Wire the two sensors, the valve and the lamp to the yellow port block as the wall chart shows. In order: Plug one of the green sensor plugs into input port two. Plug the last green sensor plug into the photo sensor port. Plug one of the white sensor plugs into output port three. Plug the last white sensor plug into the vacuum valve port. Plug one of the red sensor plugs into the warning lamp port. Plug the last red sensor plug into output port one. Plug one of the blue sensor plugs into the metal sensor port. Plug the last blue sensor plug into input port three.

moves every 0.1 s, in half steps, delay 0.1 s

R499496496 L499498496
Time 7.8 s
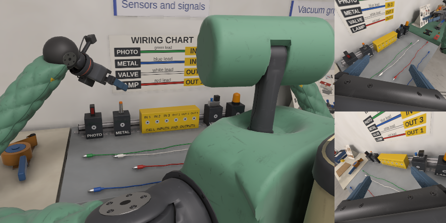C521 R581563521421542545557523579110e682644458 L455549460545553572579513440110e365609362

B496500500
B485500500
B471499500
L507490488 B459499500
B449499500
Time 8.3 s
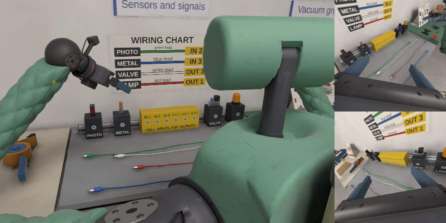C521 R586563515421543544557524579110e686644452 L460549453545553571579513440110e369609357

B443499499
B441499499
B444499500
B450499500
B461499500
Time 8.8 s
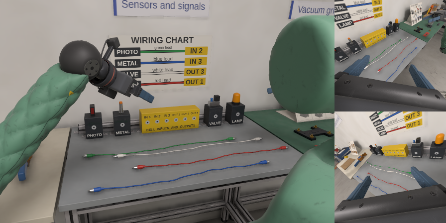C521 R603563491421542545557523579110e704644428 L478548430545553572579513440110e387609333

B474499500
B487500499
hold
hold
hold
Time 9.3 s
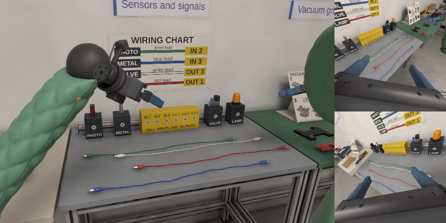C521 R610563483421543545557524578110e711643419 L484549421546553571579513440110e395609323

hold
R504494493
hold
hold
R493504504500500500460 L492508502500500500460
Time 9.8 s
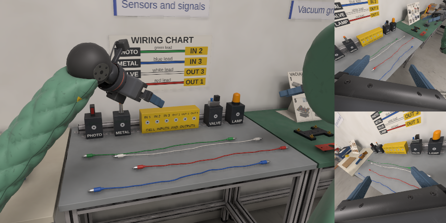C521 R611563482421542545557524579110e711644418 L485548421545553571579513440110e394609323

R486510510499504498460 L484522509500496500460
R477520521501512496460 L470540521498486501460
R472528528500518492460 L460552529498476501500
R473530530497526490461 L458552530498468501460
R476526527497530488500 L462546527496464499465
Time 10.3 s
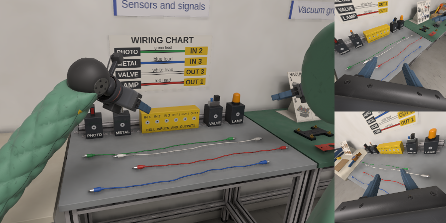C521 R605569488428546552566521572046e712641419 L478558427536554576586512450060e394613319

R482524526497532488500 L466540526496462499500
R484522523497534488500 L466536526496462501500
R484520523495534489500 L465534524496462501500
R484520523495532491500 L465534524496460499500
R483522521495532491500 L466534526496460499500
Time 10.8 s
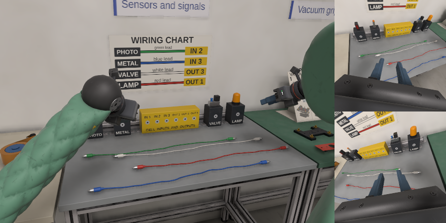C521 R600576496453555569587516547035e718626424 L468570435508558581598511483035e395615319

R482520519494532493500e518390535 L468532525496462499500
R482518519494534493500 L468532525495462497500
R482520519494532493500 L469530525497464497500
R485516514495526495500 L475524521498470499500
R491512511495522497500 L478518517498474499500
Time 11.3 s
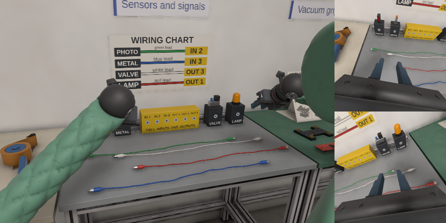C521 R595583503479562576598512518035e722596433 L459579443481561577598508517035e398617325

R494510510497520497500 L481514514498476499500
R494510510497520497500 L481518515498476499500e506494523
R491512511495522497500 L478520518498474499500e497472518
R487514512495524497500 L477520521499472498500e492456515
R483516513495528497500 L473522524499468498500e493444521
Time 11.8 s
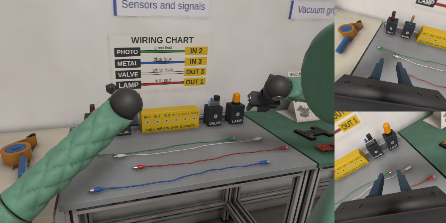C521 R593587507497565576599509496035e719555437 L454585449464563569591507540035e399614331

R481520515493532498500 L472524526497464497500e495438528
R484522517491532498500 L472524528496464495500e498438532
R484520517494532500500 L473524530498464494500e501434533
R483518515496532499500 L475522530499462496500e504434536
R481518515494532500500 L475520530499462496500e512438544
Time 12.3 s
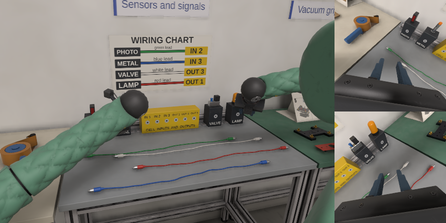C521 R589593512518568571595507469035e698522446 L447592457447566554575506566035e397596337

R481520515494534500500 L473520530499462496500e514438544
R481520515494534500500 L473520530498464494500e519438547
R481520515494534500500 L475520530498464494500e524444549
R481518515496534501500 L477518529501462496500e526448549
R481520514496534501500 L477520531501462496500
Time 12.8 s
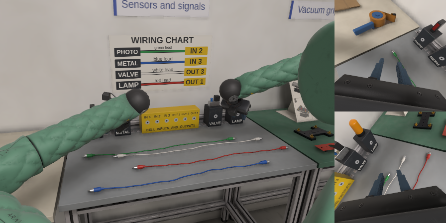C521 R583600517539572557580504440035e675511456 L439599466434569531546504588035e401579348

R481520514496532501500 L477520531501464496500
R479520514496532501500 L477520531501464496500
R480522512497534503500 L477522531503462495500
R483524513497534503500 L479524531503462495500
R487528512497534503500 L479524529503462495500
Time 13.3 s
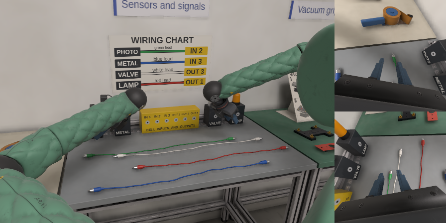C521 R578607522554575539557502418035e657511463 L433606475431572507512502599035e410578362

R489534511497534503500e459516524 L475532530503462497500e543390550
R491542513497532503500e444536538 L471542529503464497500e558308553
R499548511498524501500e452540536 L462546521503466497500e559360550
R506552507500514500500e462540529 L462558512503474497500e544466540
R505538503500506500500 L476552504e522522527
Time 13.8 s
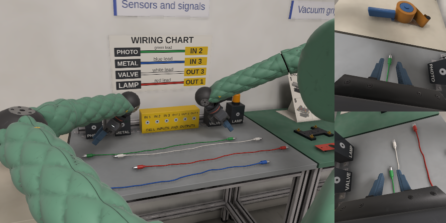C521 R576618526561577519530500405035e646517470 L426617484434573485479501598035e421555373

R500518500 L485530498501498498500e511526516
R501504498 L495508495e507522511
hold
hold
L501498498
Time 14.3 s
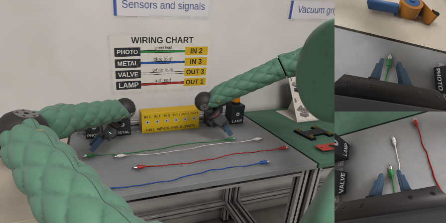C521 R576625527562577518527500404035e645520472 L422625485436574482474500597035e422557374

hold
hold
R498494494 L499496496
R500490494 L500494494
L500494494
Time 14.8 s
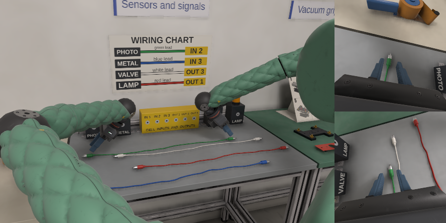C521 R576625527562577518527500404035e645520472 L422625485436574482474500597035e422557375

R499494496
hold
hold
R504502499500500500489 L499500496
R506508498 L497504497
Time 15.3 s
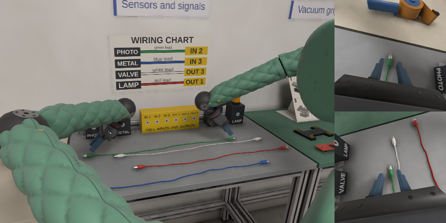C521 R576624527562577518527500404035e645519472 L422625484436574483474500597035e422557374

R510516499 L493512496
R513520501500502500500 L490518494
R511518501 L488522493
R506514500 L490522492
R506512498 L490518494
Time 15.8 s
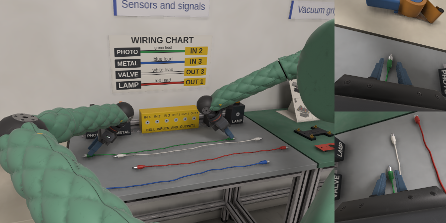C521 R579630527562577517527500404024e645521473 L420630484436574482474500597035e421559374

R508512498 L493512496
R506510498 L495506495
R504506499 L497504497
hold
R501498498 L499498496
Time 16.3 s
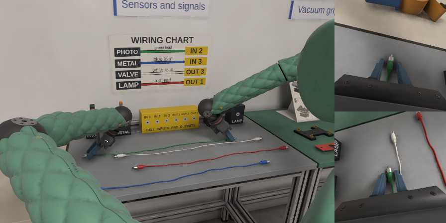C521 R581633528562577517527500404024e646523473 L419633483436574483474500597035e420561373

R501496498500500500476 L499496496501500502465
hold
hold
hold
hold
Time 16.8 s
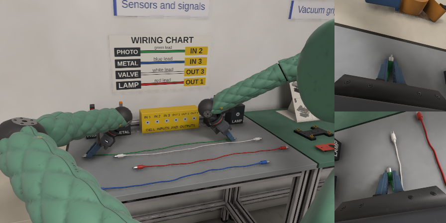C521 R581633528562577517527500404014e646523473 L419633483435574483474500597014e420561373

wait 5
L501496498
hold
hold
hold
R499484496 L501486498
R495468495 L506470498
R490442492501498502500e493488496 L510446499500504500500
R483418492500494500500e495480491 L513426501500510500500
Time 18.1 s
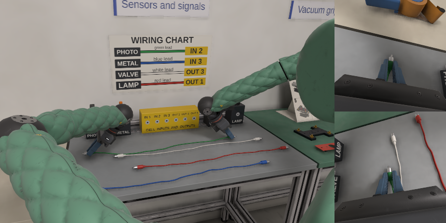C521 R580629528562577517527500404014e646522472 L420629484435574483474500597013e420560373

R473404493502484499500e491470488 L513422503499520498500
R465402495502474499500e488466487 L510428506499528498500
R457410495500468500500e484468488 L508438506500534500500
R453422494500466500500e481472491 L508444506502534499500
R444430492502464499500e475474492 L506444509502534499500
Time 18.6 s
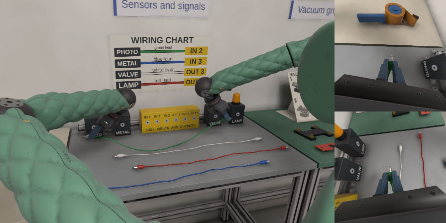C521 R571605526556577530547500412014e649512467 L423610485433574499498500600013e418548368

R437436490502462499500e469476494 L506444509500536500500
R430446488500462500500e464482497 L508446508500536500500
R422452488500464500500e459484501 L506444509500536500500
R418464487500464500500 L505444509500536500500
R415476486501464502500 L501448510502534499500
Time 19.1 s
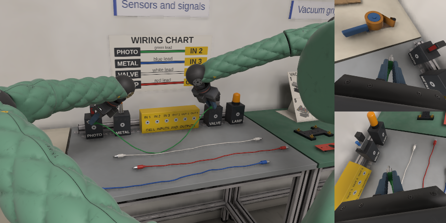C521 R552590524543577548574500433014e644503463 L425596488436574521532500595013e414539360

R411484485501462502500e451504511 L490460517502534499500
R411492485501462502500e460534528 L484476523500536500500
R412498489501464502500e458540530 L481502528500534500500
R411506491501462502500e450526522 L482524534502536499500
R410512496502462501500e445520517 L486536533502536499500
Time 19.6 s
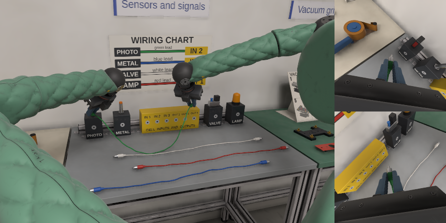C521 R530588522525577558592501460014e635505466 L422590494445574539558501581013e409538353

R410518498502462501500e443524520 L488538530502536499500
R415528507501462502500 L491538529502536499500
R421536515501462502500 L494540531500536500500
R432548523501462502500 L496542532500534500500e499544513
R439558529501462502500 L496542532502534499500e500546515
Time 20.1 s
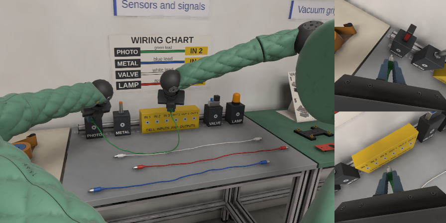C521 R504597524500577564600501499014e623509470 L419602505463574556584500554013e406547352

R452568538501466502500 L496542530502536499500e500548516
R460574544501468502500 L494546531500534500500e504556522
R473570545501478502500 L494550533500526500500e512554530
R486558539500488500500 L496548530502516499500
R495540526 L496530522502508499500
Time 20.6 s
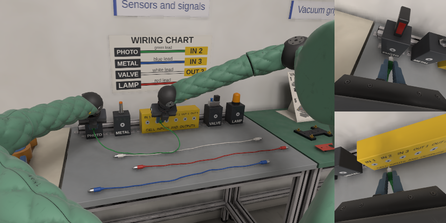C521 R493614534483577562597502524014e618522476 L418615514480575564595500530013e406557354

R499516511 L496514509
R500504500
L499498496
hold
hold
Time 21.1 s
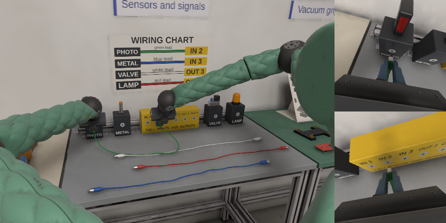C521 R492620538482577561596502526014e615525477 L417620517482574565596500526013e407561356

hold
hold
R500494500 L499496498
R499494502 L499496502
R495496505 L498498507
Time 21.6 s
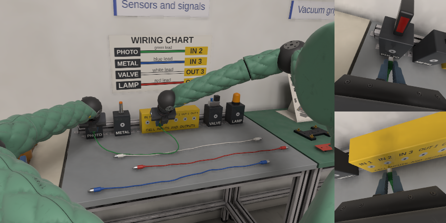C521 R492620539482577561597502526014e615526477 L417620518482574565596500527013e407561357

R496496507 L498498507
R498496507 L498496507
R497496505501500502500 L497496505
R497496505 L497496505
R498496507 L498496507
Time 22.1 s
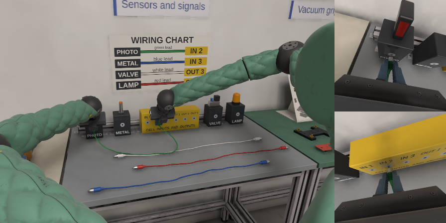C521 R491620541482577561596502526014e614526477 L416620520482574565596500526013e408562359

R496496509 L496496509
R497496511 L496496509
R495496514 L495496512
R496496516 L495496514
R496496516 L495496514
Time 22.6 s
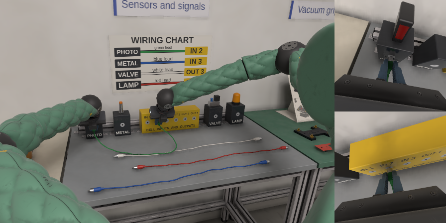C521 R490620543482578560597502526014e613527477 L415620522483575564596500526013e410563361

hold
hold
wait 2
R501496502 L498496501
R501496496 L500496494
R502496493
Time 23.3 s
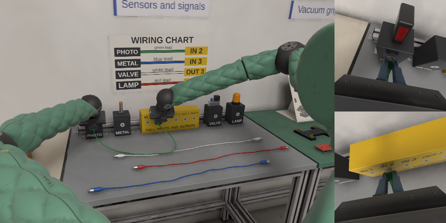C521 R490620543482577561596502526014e613527477 L415620523483575564596500526013e410563362

hold
hold
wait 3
R501496496500500500500
hold
hold
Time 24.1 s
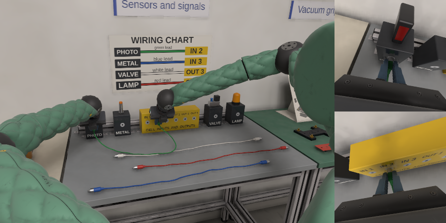C521 R490620543481577561596503527014e614526477 L415620523482574565596500526013e409563361

hold
R499496496500500500500
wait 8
R499496496500500500522 L502494493500500500522
hold
hold
R501496498
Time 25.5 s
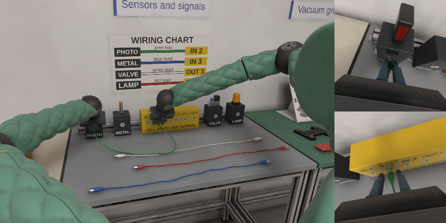C521 R490620543481577561596503526036e614526477 L415620522482574565596500526023e409563361

hold
L499500498
R502494493 L501496496
R506482484499500498500 L503486487
R515466473499502498500 L509472473500498500500
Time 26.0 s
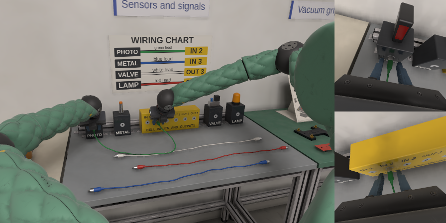C521 R490620543481577561596503526036e614526477 L416620522482574565596500526035e409562360

R528448459500504500500 L518456458500494500500
R549446453500510500500 L524452452500486500500
R577456462500520500500e542484493 L525464456500476500500
R591476477499528498500e540496495 L524478466500468500500
R593494491499534498500e528498496 L526488474498466501500
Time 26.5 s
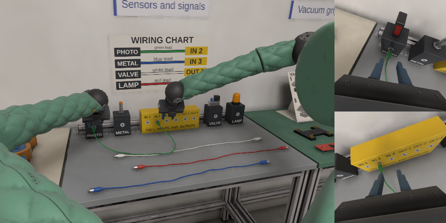C521 R504608533488577563599503516036e625518474 L421610511473574562592500539035e406555354

R590502496499538498500e523504500 L526494474498464501500
R590502496499538498500 L526494474500464500500
R590502494499538498500 L530496473500466500500
R592500494499540498500 L532496475500464500500e529496538
R592498494499538498500 L531498475500464500500e532496543
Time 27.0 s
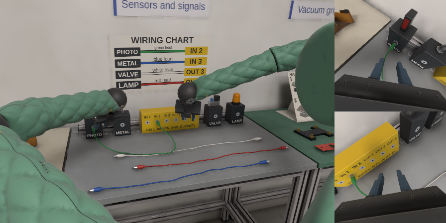C521 R527609532508577563599502485036e637517472 L428609505456574551576500565035e410550358

R592502496499538498500 L533502476498466501500e535500546
R590502496500538500500 L531502477498466501500
R587502493500538500500 L532502479500466500500
R587502491499538498500 L531502477500466500500
R587500493499538498500e527518501 L532502475500466500500
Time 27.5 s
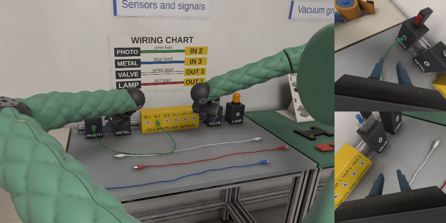C521 R554610530532577555585502448036e649517469 L438610499441574532547500588035e417547367

R587500493499538498500e530522502 L532500475500466500500
R589500492499538498500 L537500475500464500500
R587500491499536498500 L535500476500464500500
R587500491499536498500 L533504476498466501500
R588500488500538500500 L532506475498466501500
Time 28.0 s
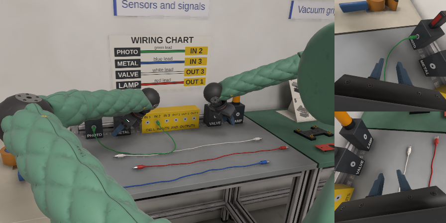C521 R579612528549577540562501422036e661521467 L447611493433574511516500599035e424548375

R586502489500538500500 L532508475500466500500e537514538
R587508491498538499500e523504492 L530514473500464500500e542500538
R592518494498536499500e521504492 L528522474500464500500e545494537
R581532494500528500500 L518530476500470500500e540498533
R562548498500518500500 L507542481499476498500e535502528
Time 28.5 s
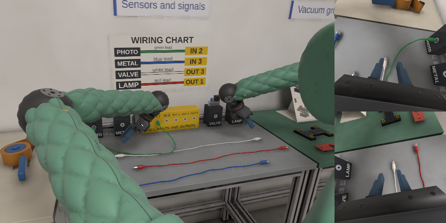C521 R603616527559578520532500405036e674523462 L455616487433574489484500599035e433547382

R537546500499508498500 L498542486499486498500e527502522
R518530499 L494528491500494500500e521502517
R505514496 L494512493e516504514
Le514508513
hold
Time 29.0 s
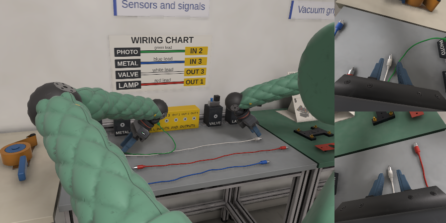C521 R610625527561578517527500404036e679529462 L455625484435574483474500597035e437544385

hold
L499498498
hold
hold
R499494498 L498498499
hold
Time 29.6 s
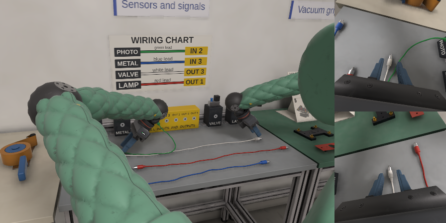C521 R610625527561578517527500404036e679529462 L455625484435574483475500597035e437544385

R499496498
hold
hold
R501500498 L496504495501504498488
R504506499 L494512491501508498500
R508516500 L492520492500508500500
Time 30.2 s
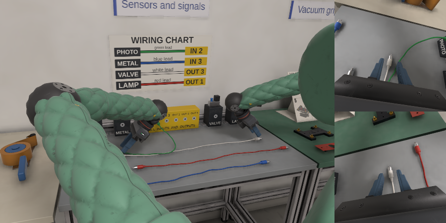C521 R610626527561578517527500404036e678529463 L454626484435574484477500597035e437544385

R511524501502502499500 L490522494500508500500
R511526501 L490520494
R508518500500500500500 L490516494
R506510498 L493512496
R504506499 L493508496
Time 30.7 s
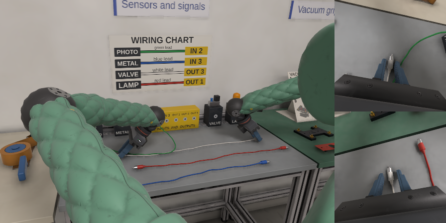C521 R613632528561577517526500403036e678531463 L452632483435574487481500598023e434546383

L497504497
hold
R499496498500500500464 L501498498500500500476
hold
hold
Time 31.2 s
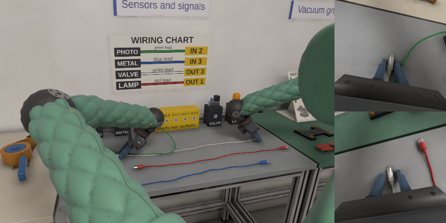C521 R613633528561577517526500403028e678532464 L451633483434574487481500598024e434547383

hold
L499498496
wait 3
R499484496 L501484498
R495468495 L506468498
R490442494502496499500 L510440499502502499500
R486422494502492499500 L517416502502506499500
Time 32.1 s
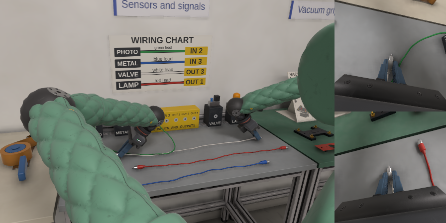C521 R613632528561577517526500403014e679530463 L452632484435574487481500598014e434546383

R482416495504482501500e505480488 L527402507502512501500
R481422499507470502500e515488486 L537402515504520501500
R482430503507466502500e519488485 L550406524506528500500
R480436503505466503500 L557416528508534500500
R476438504505464503500 L565426534508538500500
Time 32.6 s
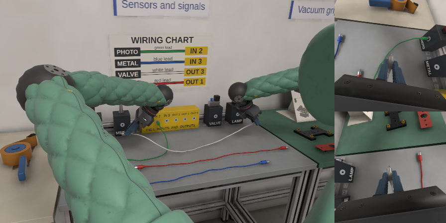C521 R608610528555577532546505411014e685525457 L461606487433575500496497600014e437532380

R474440505507464504500 L575438538508538500500e533474514
R472442505507464504500 L582448542508536498500e536482519
R471444506505464505500 L587460545508536498500
R463446508505466505500 L591470546510536497500
R455454510505466505500 L591480546509536495500
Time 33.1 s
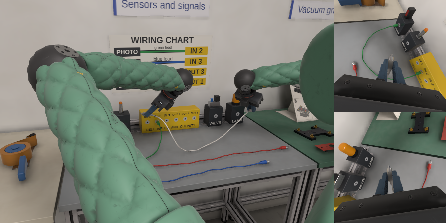C521 R600595531537577552573511432014e693524451 L482590499439574528531490594014e444523382

R447468517504464507500 L594486547509538495500
R444486522504464507500 L591494546507536496500e538518533
R447506527504464507500 L594498549507536496500
R453520532504464507500 L597502552507538494500
R459530534502464508500 L594510555507538494500
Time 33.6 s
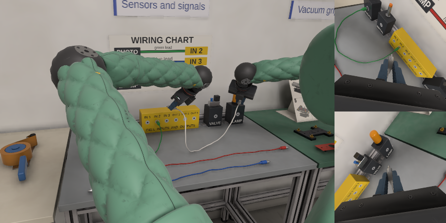C521 R588589536516576563589517457014e693524451 L506588511454573550558483580014e452525388

R463536533502464508500e502536516 L588518557509538494500
R470538533502464508500e502540516 L580526559506538492500
R473540530502464508500 L573536561506536492500
R477542529500464508500 L562548566506536492500e536572540
R479546529500464508500 L548558568506536492500
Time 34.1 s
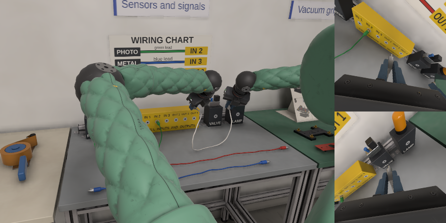C521 R577600547486575565597524493014e695533453 L533595529481572567582475551014e461536397

R480548532500466508500 L530568564504532493500
R480552532500466508500 L515578562503526495500
R484554531500476506500 L502572551503516495500
R489550530499486504500 L492558538503508497500
R493532521 L491536521
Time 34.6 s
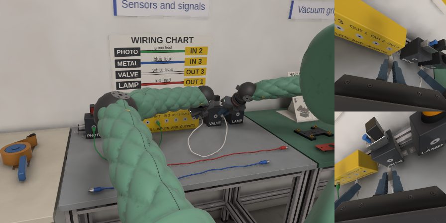C521 R571613555464573557593530521014e693539457 L541612546502571570591470528014e467556405

R496516509 L494518508
R500504500500500500500 L496504501500500500500
hold
hold
hold
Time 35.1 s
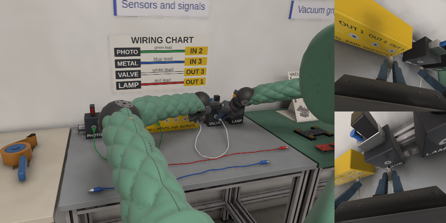C521 R570620560460573555592531525014e691539459 L540620551505570571592468525014e469561406

L499496496
R499496498 L499496496
R498496501 L498496501
R497498503 L497498503
R495498505 L495500505
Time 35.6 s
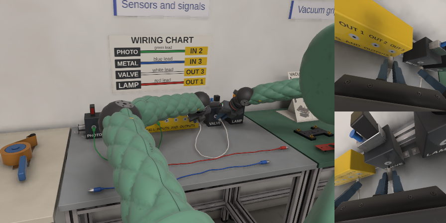C521 R570620561460573555592531525014e690539459 L540620552505570571591468525014e469561406

R497496505 L496498507
R497496505 L499496504
R497496505 L499496504
R498496507 L497496505
R498496507 L496496507
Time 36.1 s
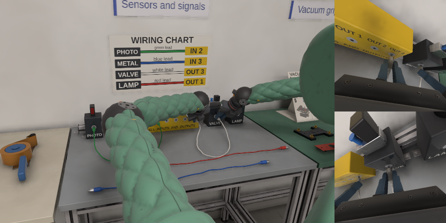C521 R569620563460573555592531525014e688538460 L539620554505571571592468525014e471562407

R496496509 L494496508
R497496511 L494496510
R495496514 L493496512
R496496516 L494498514
hold
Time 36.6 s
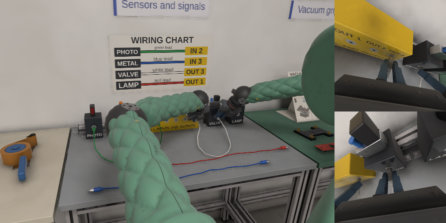C521 R569620564460574554592531525014e686537461 L539620556505571570591469525014e473564408

hold
L495496505
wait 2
R498496501 L498496499
R501496496 L498496494
R500496494 L500496492
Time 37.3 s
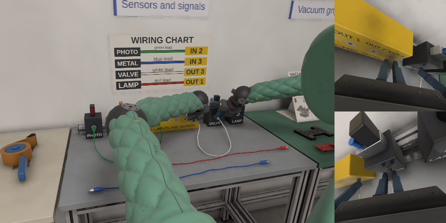C521 R568620565460574555592531525014e686537461 L538620556505571571591468525014e473564408

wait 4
L500494494500500500500
hold
hold
hold
R500496494500500500522 L500494494500500500522
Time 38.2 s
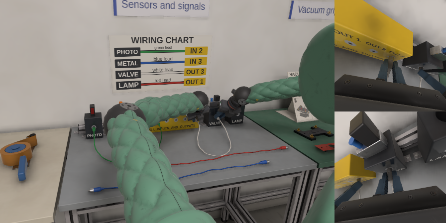C521 R568620565460573555592531525014e687537461 L538620556505570571592468525014e472563407

hold
hold
hold
R503492495 L498496494
R507484488 L498488484
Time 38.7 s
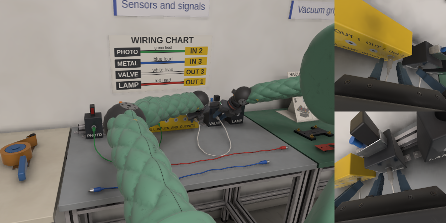C521 R569620564460573555592531525036e687537461 L539620556505570571592468525036e472563407

R516472475 L495474468500498500500
R532458458499506498500 L489458445500496500500
R544452449501514498500 L481450431499490502500
R546460448501526496500 L468458422497478505500
R546476454500534492500 L460474422495468505500
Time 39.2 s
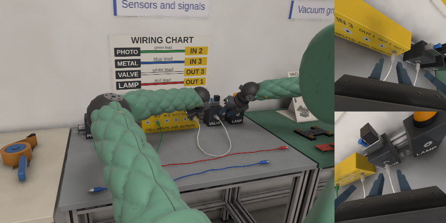C521 R575613557464573558593530520036e697539454 L536613545502570571591469529036e463555403

R543488461500536492500 L452490432495466505500e491468490
R544494463500538492500 L452498437495464505500
R544496463498538492500 L452498438494464508500
R545500461498538492500 L453500434493462506500
R545500461498536492500e493494504 L453500434493462506500
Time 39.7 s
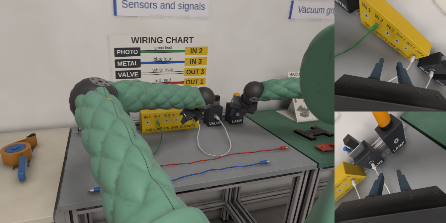C521 R589609545492575565596524484036e702540450 L522610525473572564577476560036e455544397

R545500459498536492500e491496506 L453500434493462506500
R545500459498538492500 L453500434493462506500
R547502458496538493500 L453500434493462504500
R544502457496538493500 L455502434493464504500e502496499
R545500459496538493500 L455502434493464504500
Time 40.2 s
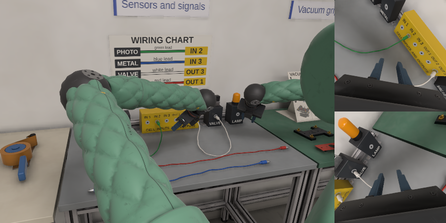C521 R600610535516576563588518455036e704540449 L511610509452574548555482582036e452538393

R544498457496538493500 L454500432490462503500
R544500455494538493500 L454500432490460503500
R544500455494536493500 L457500433492462502500
R546502454494538493500 L456500431492462502500
R544500455493538496500 L458500431492462500500e490504494
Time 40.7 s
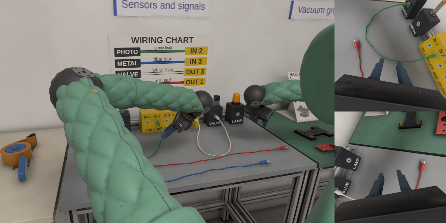C521 R613611522542577548566511425036e703539449 L497611490437575521521490597036e448536390

R543500453493538496500 L458502431490462501500e502478493
R542504455493538496500 L459502432492464500500e515456494
R542510457493538496500e489484505 L459508432492464500500e510462491
R544520457493538496500e482462501 L454520432491464498500e492492492
R541528462493534496500e477450500 L454536438493468498500e494496493
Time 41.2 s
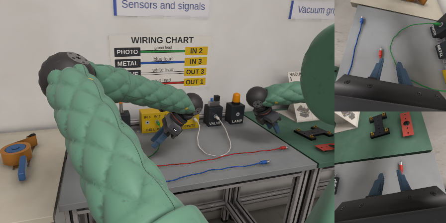C521 R623613512556578527539504408036e705540448 L487613474434575496490496599036e446527385

R536540473495526497500e474454503 L461546457495480497500e503500503
R531544483498516499500e481476507 L475542476498490499500e503516510
R521534492498508501500 L487530489
R511520495 L495516495
hold
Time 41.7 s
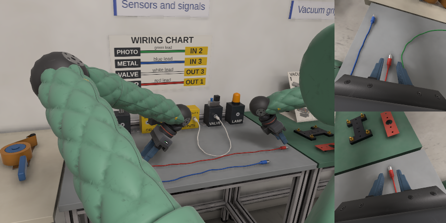C521 R632624506562578512519500402036e704533446 L478624464437575483474500596036e443527383

hold
hold
hold
R502502499500498500500 L497502497
R506508500 L495510495
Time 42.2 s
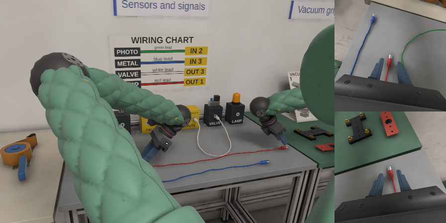C521 R632625506562578512519500402036e704534446 L478625464437575483474500596036e443527383

R510518499500494500500 L488520495500498500500
R513524501500490500500 L486526494
R512524499500492500500 L485524492
R510518499 L488520493
R508512498 L490514494
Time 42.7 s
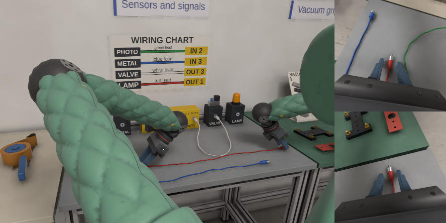C521 R635631507561578515525500403036e706537446 L475631463437575482473500596036e441531383

R506508498 L495508495
L497504497
hold
hold
R501496498502500499464 L499498498500500500464
hold
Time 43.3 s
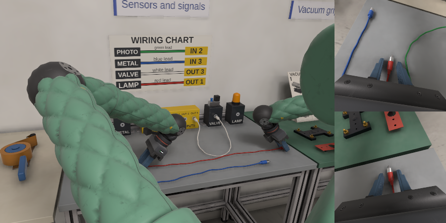C521 R636633507561578515525500403036e706538446 L474633463437575482473500596036e440532383

R501496496500500500500
hold
hold
hold
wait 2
R499484496 L501484498
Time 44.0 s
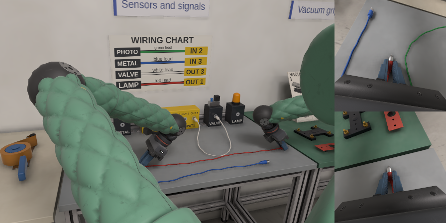C521 R636633507561578516525500403013e706538446 L474633463437575482473500596013e440532383

R495468497 L506468498
R491440496500498500500 L511442501500502500500
R486418495500492500500 L516420504500506500500
R481410499500482500500e487446489 L520406511500516500500
R480408503500472500500e480422481 L524402518500526500500
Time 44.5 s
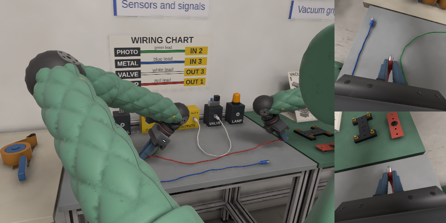C521 R633620507560578518530500404013e707535444 L477620464436575485477500597013e441526381

R479416508500466500500e488438478 L525412524500532500500
R478426512502464499500 L529422531500536500500
R479434520502464499500 L536430540500536500500
R478434527500462500500 L538436548501538502500e531474508
R474440534500462500500 L541446553502538499500
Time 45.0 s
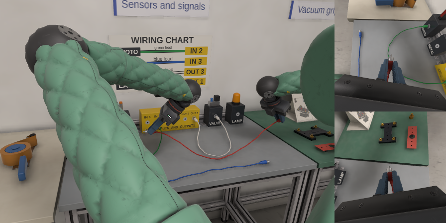C521 R627599511550578537559500419013e708521436 L485598473435575505509501600013e445514377

R472444541502464499500 L545452558502538499500
R469456552502464499500 L547466564502538499500
R469468560500462500500 L548476570502538499500
R472486564500462500500 L547486572500536500500
R470496566501462502500 L551494573500538500500
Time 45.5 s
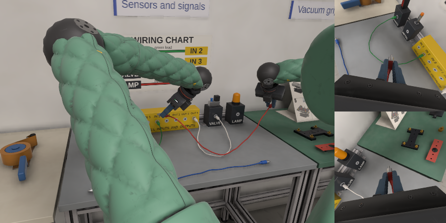C521 R619588526535578552584499445013e708519435 L498588492441576528543501590013e453510381

R472508564502464501500 L549502572502538499500e533530537
R473516561502464501500 L545508573502538499500
R475524559500464500500 L538516572502536499500
R474530557500462500500 L535524573502536499500
R475536554502462501500 L529534575501538498500
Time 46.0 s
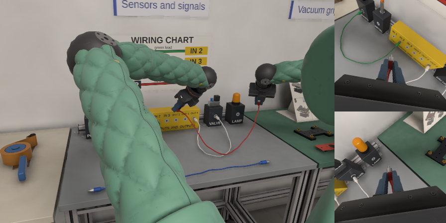C521 R612593544515578560597499477013e706523439 L511591513454576546572501570013e460517389

R479540551502464501500 L526540572501538498500
R480546547501462502500 L520546567502538499500
R481550545501462502500 L511552563502538499500e511570534
R481558545501464502500 L507564562502536499500
R481562545500468500500 L499568558502532499500
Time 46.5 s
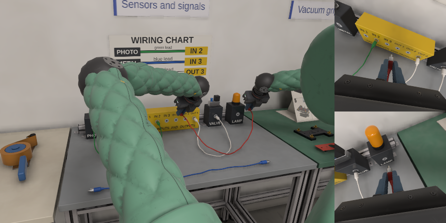C521 R606605558495578562600499509013e705531444 L516603531471576558590501544013e462531396

R484562542500478500500 L493570552501522498500
R488550532501488502500 L488558541501510498500
R495532518 L492540523502504499500
R499514504 L496520507
R501502498 L498504501
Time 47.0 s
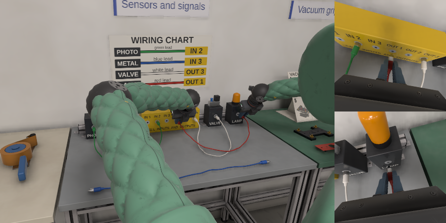C521 R602620569483578560596500527013e698533451 L515620545482576563596500527013e464547402

hold
hold
R499496498
R499496498
hold
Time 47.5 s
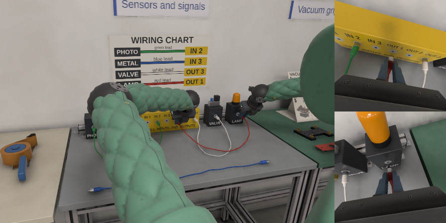C521 R602620569483578560596500527013e698533451 L515620545482576563596500527013e464548402

hold
R499494498 L499496498
R499496502 L501496502
R497496505 L500496506
R498496507 L498496507
R498496507 L495496505
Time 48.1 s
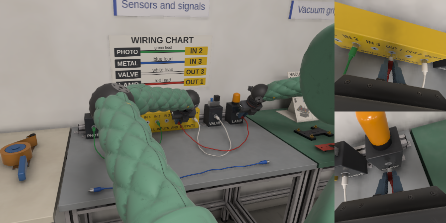C521 R602620570483578560596500527013e696533452 L515620546482576563596500527013e465548403

R497494505 L497494505
R499494504 L497494505
R498494507 L497496505
R498494509 L496496507
R497494511 L494496510
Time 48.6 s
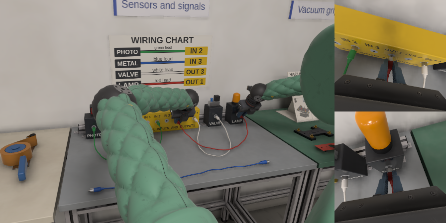C521 R601620572483579560596500527013e694532453 L515620548482576562596500528013e466550403

R497494511 L495496512
R495494514 L495496514
R496496516 L495496514
L496496509
L496496507504502501500
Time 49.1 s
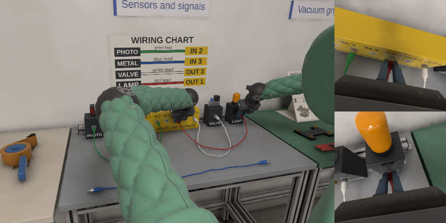C521 R601620574484579559596500527013e692531455 L514620550482577562596500528013e468551404

hold
hold
R500496500 L498496501
R500496494 L500496494
L500496492
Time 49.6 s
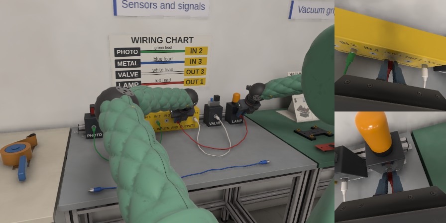C521 R601620574483578560596500527013e692531455 L514620550482576563596500527013e468551404

R500494494
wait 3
L500494494500500500500
hold
hold
L500494494
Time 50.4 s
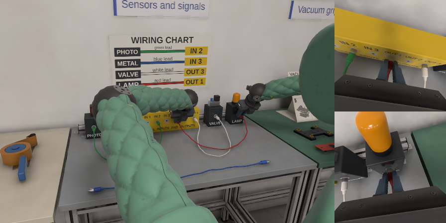C521 R601620574483578560596500527013e694531454 L514620550483575564596500526013e466550403

R500494494500500500522 L500494494500500500522
hold
hold
hold
hold
hold
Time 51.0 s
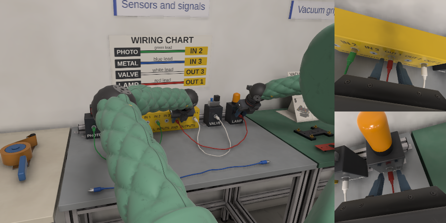C521 R601620573483578560596500527035e694531454 L514620549483575564596500526035e466550403

R503496495 L501496496
R505484486 L502484485
R505468472 L504468468500498500500
R508452452500504500500 L502452446500496500500
R509446433500510500500 L492446425500492500500
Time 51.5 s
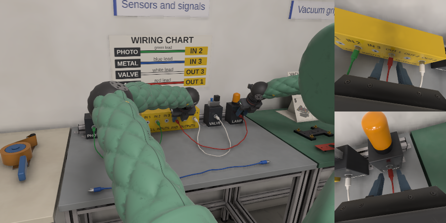C521 R602616569484578560596500526035e696532452 L515616545482575563596500527035e464547402

R506454422500522500500 L473456410498482501500
R503470418500532500500 L457474404498472499500
R498486426499536498500 L449490410498466499500e472472474
R496496431499536498500 L443500414498464501500e477476477
R496500431498536499500 L441504413498462501500e477480477
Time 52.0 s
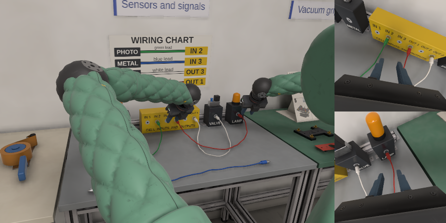C521 R603608551497578563600500505035e704530445 L507608523471576559589500545035e452533391

R496502426498538501500 L443502412500460500500
R495498427500538500500 L442500410500460500500
R495500427500536500500 L443500412498462501500
R494502425499538498500 L442502410498460499500e478492479
R495502427498538499500 L442502410498460499500e478492479
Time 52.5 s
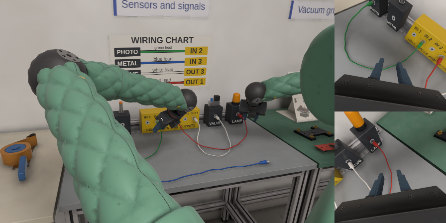C521 R601609532518578560596501471035e699523446 L491609500452575545568500573035e442526382

R493500429498536501500 L445502411498462501500e478494479
R494502425498536501500 L444502410498460501500e475498478
R494502425500538500500 L446502409498460501500e473500476
R492500425500538500500 L444500408500460500500e470502473
R492500425498536499500 L444502410500460500500e470504473
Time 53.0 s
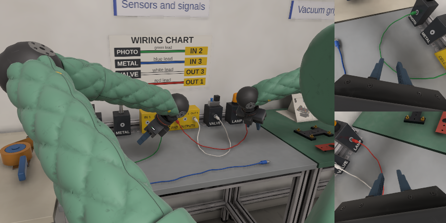C521 R599610510539578549577501437035e689515449 L474611474439576522534500594035e433521372

R492500425498536499500 L446502409498460499500e469506471
R492502424498538501500 L448502408498460499500e469506469
R492502425500536500500 L449502410500462500500
R492502425500536500500 L449502410500462500500
R493510423498538501500 L446508409498462501500
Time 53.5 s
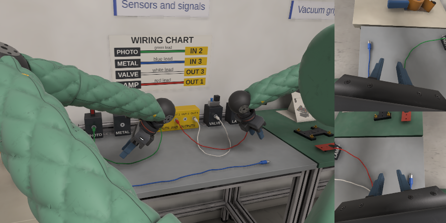C521 R597612490553578532551501414035e679509452 L460612449435576499498499600035e423520360

R495522422498536501500 L443520412498464501500e463518462
R502538431498530501500 L446534424500472500500e464524466
R509548456498520501500 L456548446499482498500e469532479
R511548480 L471548471
R509532494 L486534487498496501500
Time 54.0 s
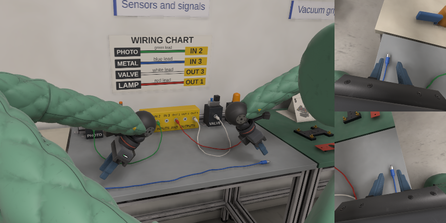C521 R597621474559579517527500404035e672509456 L446621430438577483473500596035e412524348

R505514496500502500500 L494516493
L499504496
hold
R499496498 L499498496
hold
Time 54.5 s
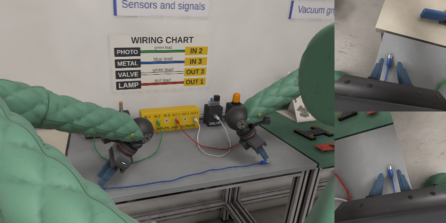C521 R598625474560579516527500404035e671511458 L445625429438576482472500596035e411526348

hold
hold
L502496499
hold
R501498498
hold
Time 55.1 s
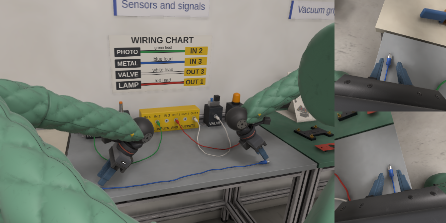C521 R598625474560579516527500404035e671511458 L445625430438576482472500596035e411527348

hold
R501500498 L497502497
R504508499 L495510495
R508518500 L490520492502500499500
R513524501 L485526492
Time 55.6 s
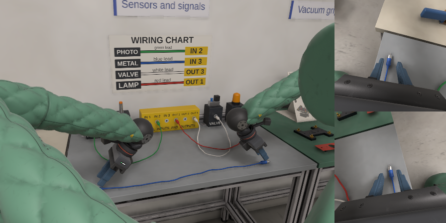C521 R599626475560579516527500404035e671512458 L444626430438576482472500596035e411527348

R513524501 L485526492
R513520501e501522512 L490522492
R508514500e501520512 L492514494
R506508498e494510510 L495508495
Re488500508
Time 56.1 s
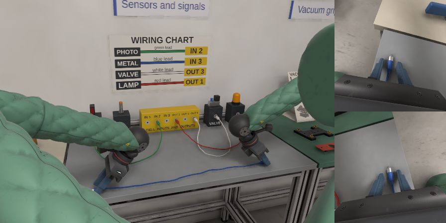C521 R602632475559579516527500404035e673516460 L441632428438577482472500596035e408531348

hold
R499496498
R499496498501500502465 L499498498500500500464
hold
hold
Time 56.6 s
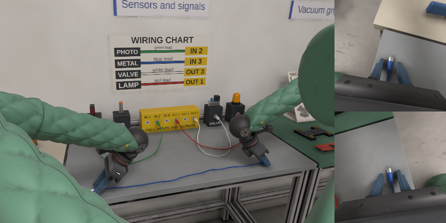C521 R602633475559579516527500404035e673516459 L441633428438577482472500596036e408532348

hold
hold
hold
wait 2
R499486496 L503486497
R495470495 L506472498
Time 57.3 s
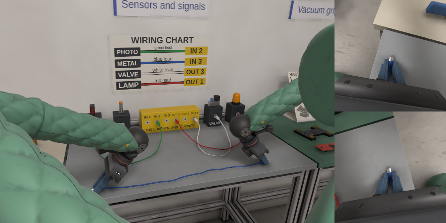C521 R602633475559579516527500404013e673516459 L441633428438577482472500596013e408532348

R490444494500498500500 L508448500
R484422496499496498500 L511424503500504500500e514464496
R475408499501490498500 L515408510500514500500e517452493
R464404504502482499500 L518406520501522502500e517454493
R454408513500474500500 L516412529501528502500e515462494
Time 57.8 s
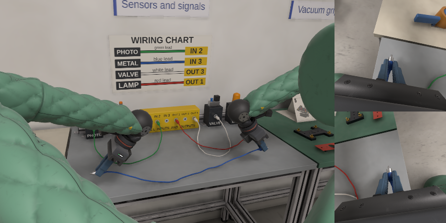C521 R597615475558579520533500405013e675509454 L444615430437577487479500598013e410522344

R444414522500466500500 L514418538500534500500e515466494
R435424526500464500500 L513426546500534500500e514472498
R425434531500464500500 L513434555500534500500e514480505
R418446535500464500500 L512444565502536499500e514490513
R417458537502464499500 L509454570502536499500e514496519
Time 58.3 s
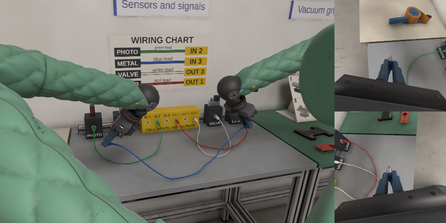C521 R580594483549579537561500421013e668498450 L448595444436576507511500599013e414512342

R414468542502464501500 L508464576500536500500e513502525
R413476545501464502500e444502524 L510474580502536499500e512510530
R411486545500464500500e453534542 L508484583502534501500
R407490548501464502500e452538544 L505490586502536501500
R410498550501464502500e445522534 L505498586502536499500
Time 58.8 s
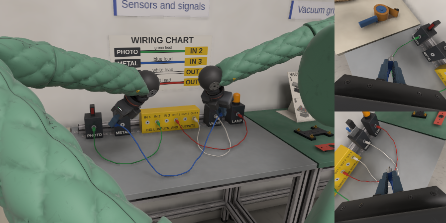C521 R558588494536579550582499443013e655496455 L451588464441576525540500592013e418511347

R409500548502462501500e442520530 L504502584502536499500
R409504548502462501500e452548544 L502506582502536499500
R414510550501464502500e456554545 L501514581502536499500
R416520556501464502500e450540537 L502522582502536499500
R418524558502462501500e446534531 L501528581502536499500
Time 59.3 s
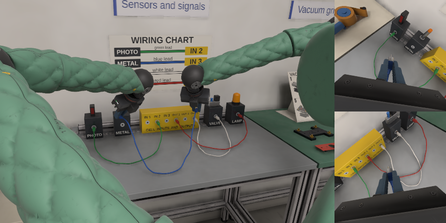C521 R531590510514579559597499477013e643504463 L452591490454576545571500571013e420518355

R424530554502462501500e452538530 L498532575502536499500
R430538554501464502500e455544531 L499538571502536499500
R435550559501464502500e457550532 L498546569502536499500
R442558561501464502500e459556534 L495552566502534499500
R456566558501470502500 L492562562502532499500
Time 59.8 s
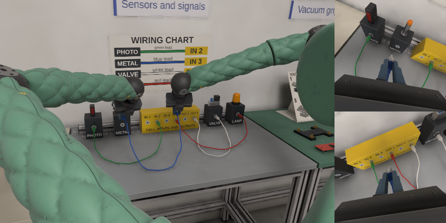C521 R511601527494579561599499511013e633512470 L452602512472577558590500543013e420530364

R465570555501476502500 L491570558502528499500
R478564548501486502500 L490566548502518499500
R489554536502494501500 L491554536502508499500
R497534519 L493534521
R500514508 L498516507
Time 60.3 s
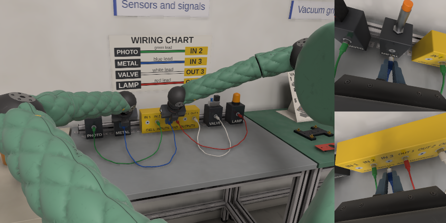C521 R503619540484579559596500526013e626523476 L449619526483576562596500527013e422546372

R500502500500500500500 L499502498500500500500
hold
hold
L499500498
hold
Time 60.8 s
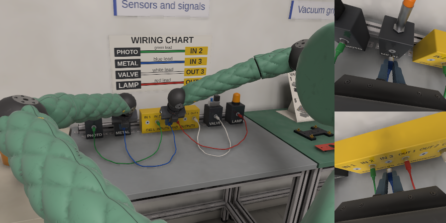C521 R503620541484579559596500526013e625524476 L449620527483576562596500527013e423548373

hold
L499494496
L498494494
hold
hold
hold
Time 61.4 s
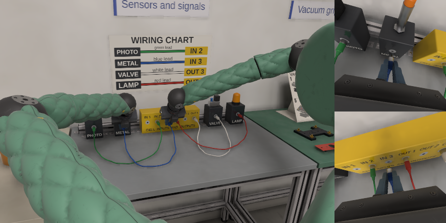C521 R503620541484579559596500526013e625524476 L449620526483576562596500527013e422548373

R500498500 L500498500
R501498504 L499500502
R500498506 L497500505
R498496507 L496498507
R496496507 L498496507
R496496507e484522509 L497494505
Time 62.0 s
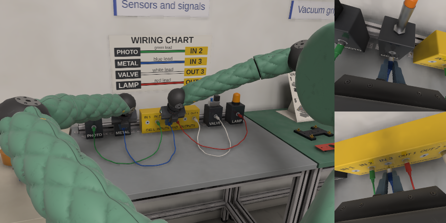C521 R503620543484579559596500526013e624525477 L449620528483576562596500527013e423549374

R498496507 L497494505
R500496506 L498496507e518514520
R496496509 L496496509e518516520
R497496511 L496496509e517524522
R495496512 L495496512e516524521
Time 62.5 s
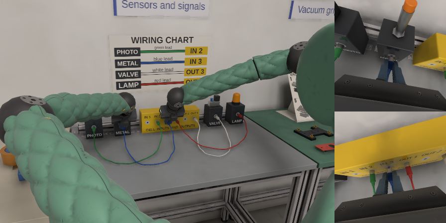C521 R503620545484579559596500526013e624526477 L448620530483577562596500527013e425549376

R495496514 L494496514e516524521
R494496514 L494498514e515520519
hold
hold
hold
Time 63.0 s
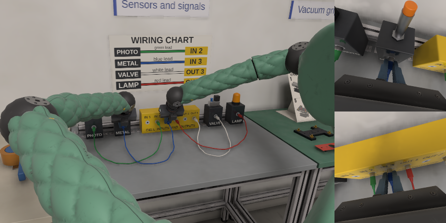C521 R502620547484580558597500526013e622527477 L448620532483577561596500526013e426550377

R498496501 L498496501
R500496494 L500496494
hold
R500496494 L500496494
hold
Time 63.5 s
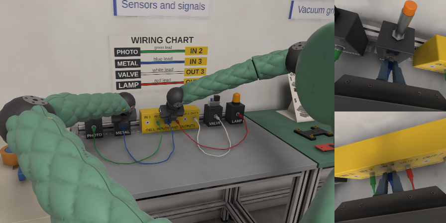C521 R502620547484579559596500526013e623526477 L448620532483576562596500527013e426549377

hold
hold
R500496494500500500522 L500496494500500500522
hold
hold
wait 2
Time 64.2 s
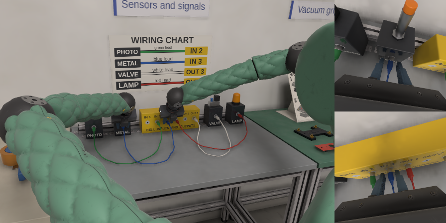C521 R502620546484579560596500526027e623526477 L448620531483576563596500526035e425549376

hold
R501494498 L501496496
R502488491 L501488489
R505476480 L505474480
R509460471 L508462469
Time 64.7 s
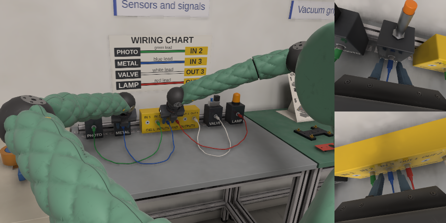C521 R502620546484579559596500526035e624526477 L448620530483576562596500527035e425549375

R514446459500500500520 L509450456500500500520
R519440449 L508440444
R525434441502500499500e530480488 L507434434
R533432439 L503436429
R535436439502500501500 L503440427e475468455
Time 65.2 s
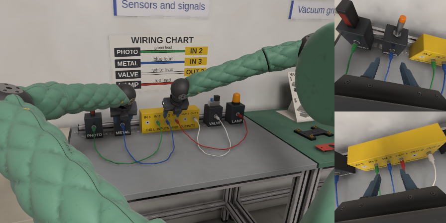C521 R507606534483578560596500526055e632518473 L450606518483576563596500527055e418539365

R538440440502500501500 L498442426e477468454
R535450445502500499500 L496450433
R529460455 L495460445
R522468467 L495470460
R515478479500500500500 L498482471
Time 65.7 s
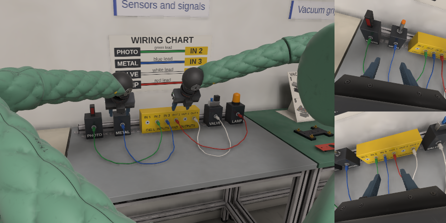C521 R516592520483577562596500527055e646511467 L450593501483576563596500527055e411529350

R507490488 L500488484
R502494493
hold
hold
hold
L499496496
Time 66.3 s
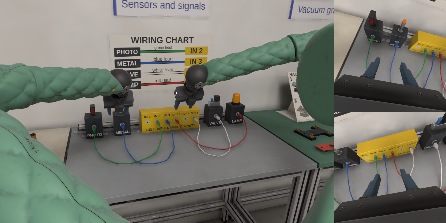C521 R518589516483577562596500527055e649510465 L450590496483576562596500527055e410527347

hold
R499494496
hold
R499496496
hold
hold
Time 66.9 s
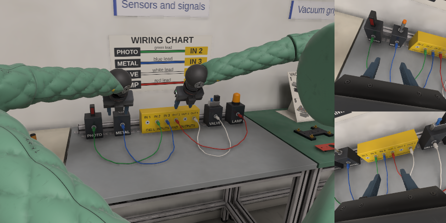C521 R518589516483577562596500527055e649509465 L450590496483576562596500527055e409527347

hold
hold
hold
hold
hold
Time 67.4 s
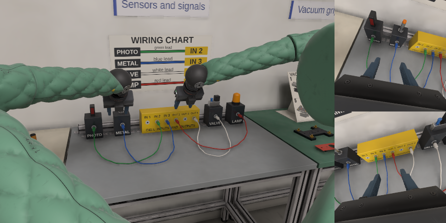C521 R518589516483577562596500527055e649509465 L450590496483576562596500527055e410527347

done
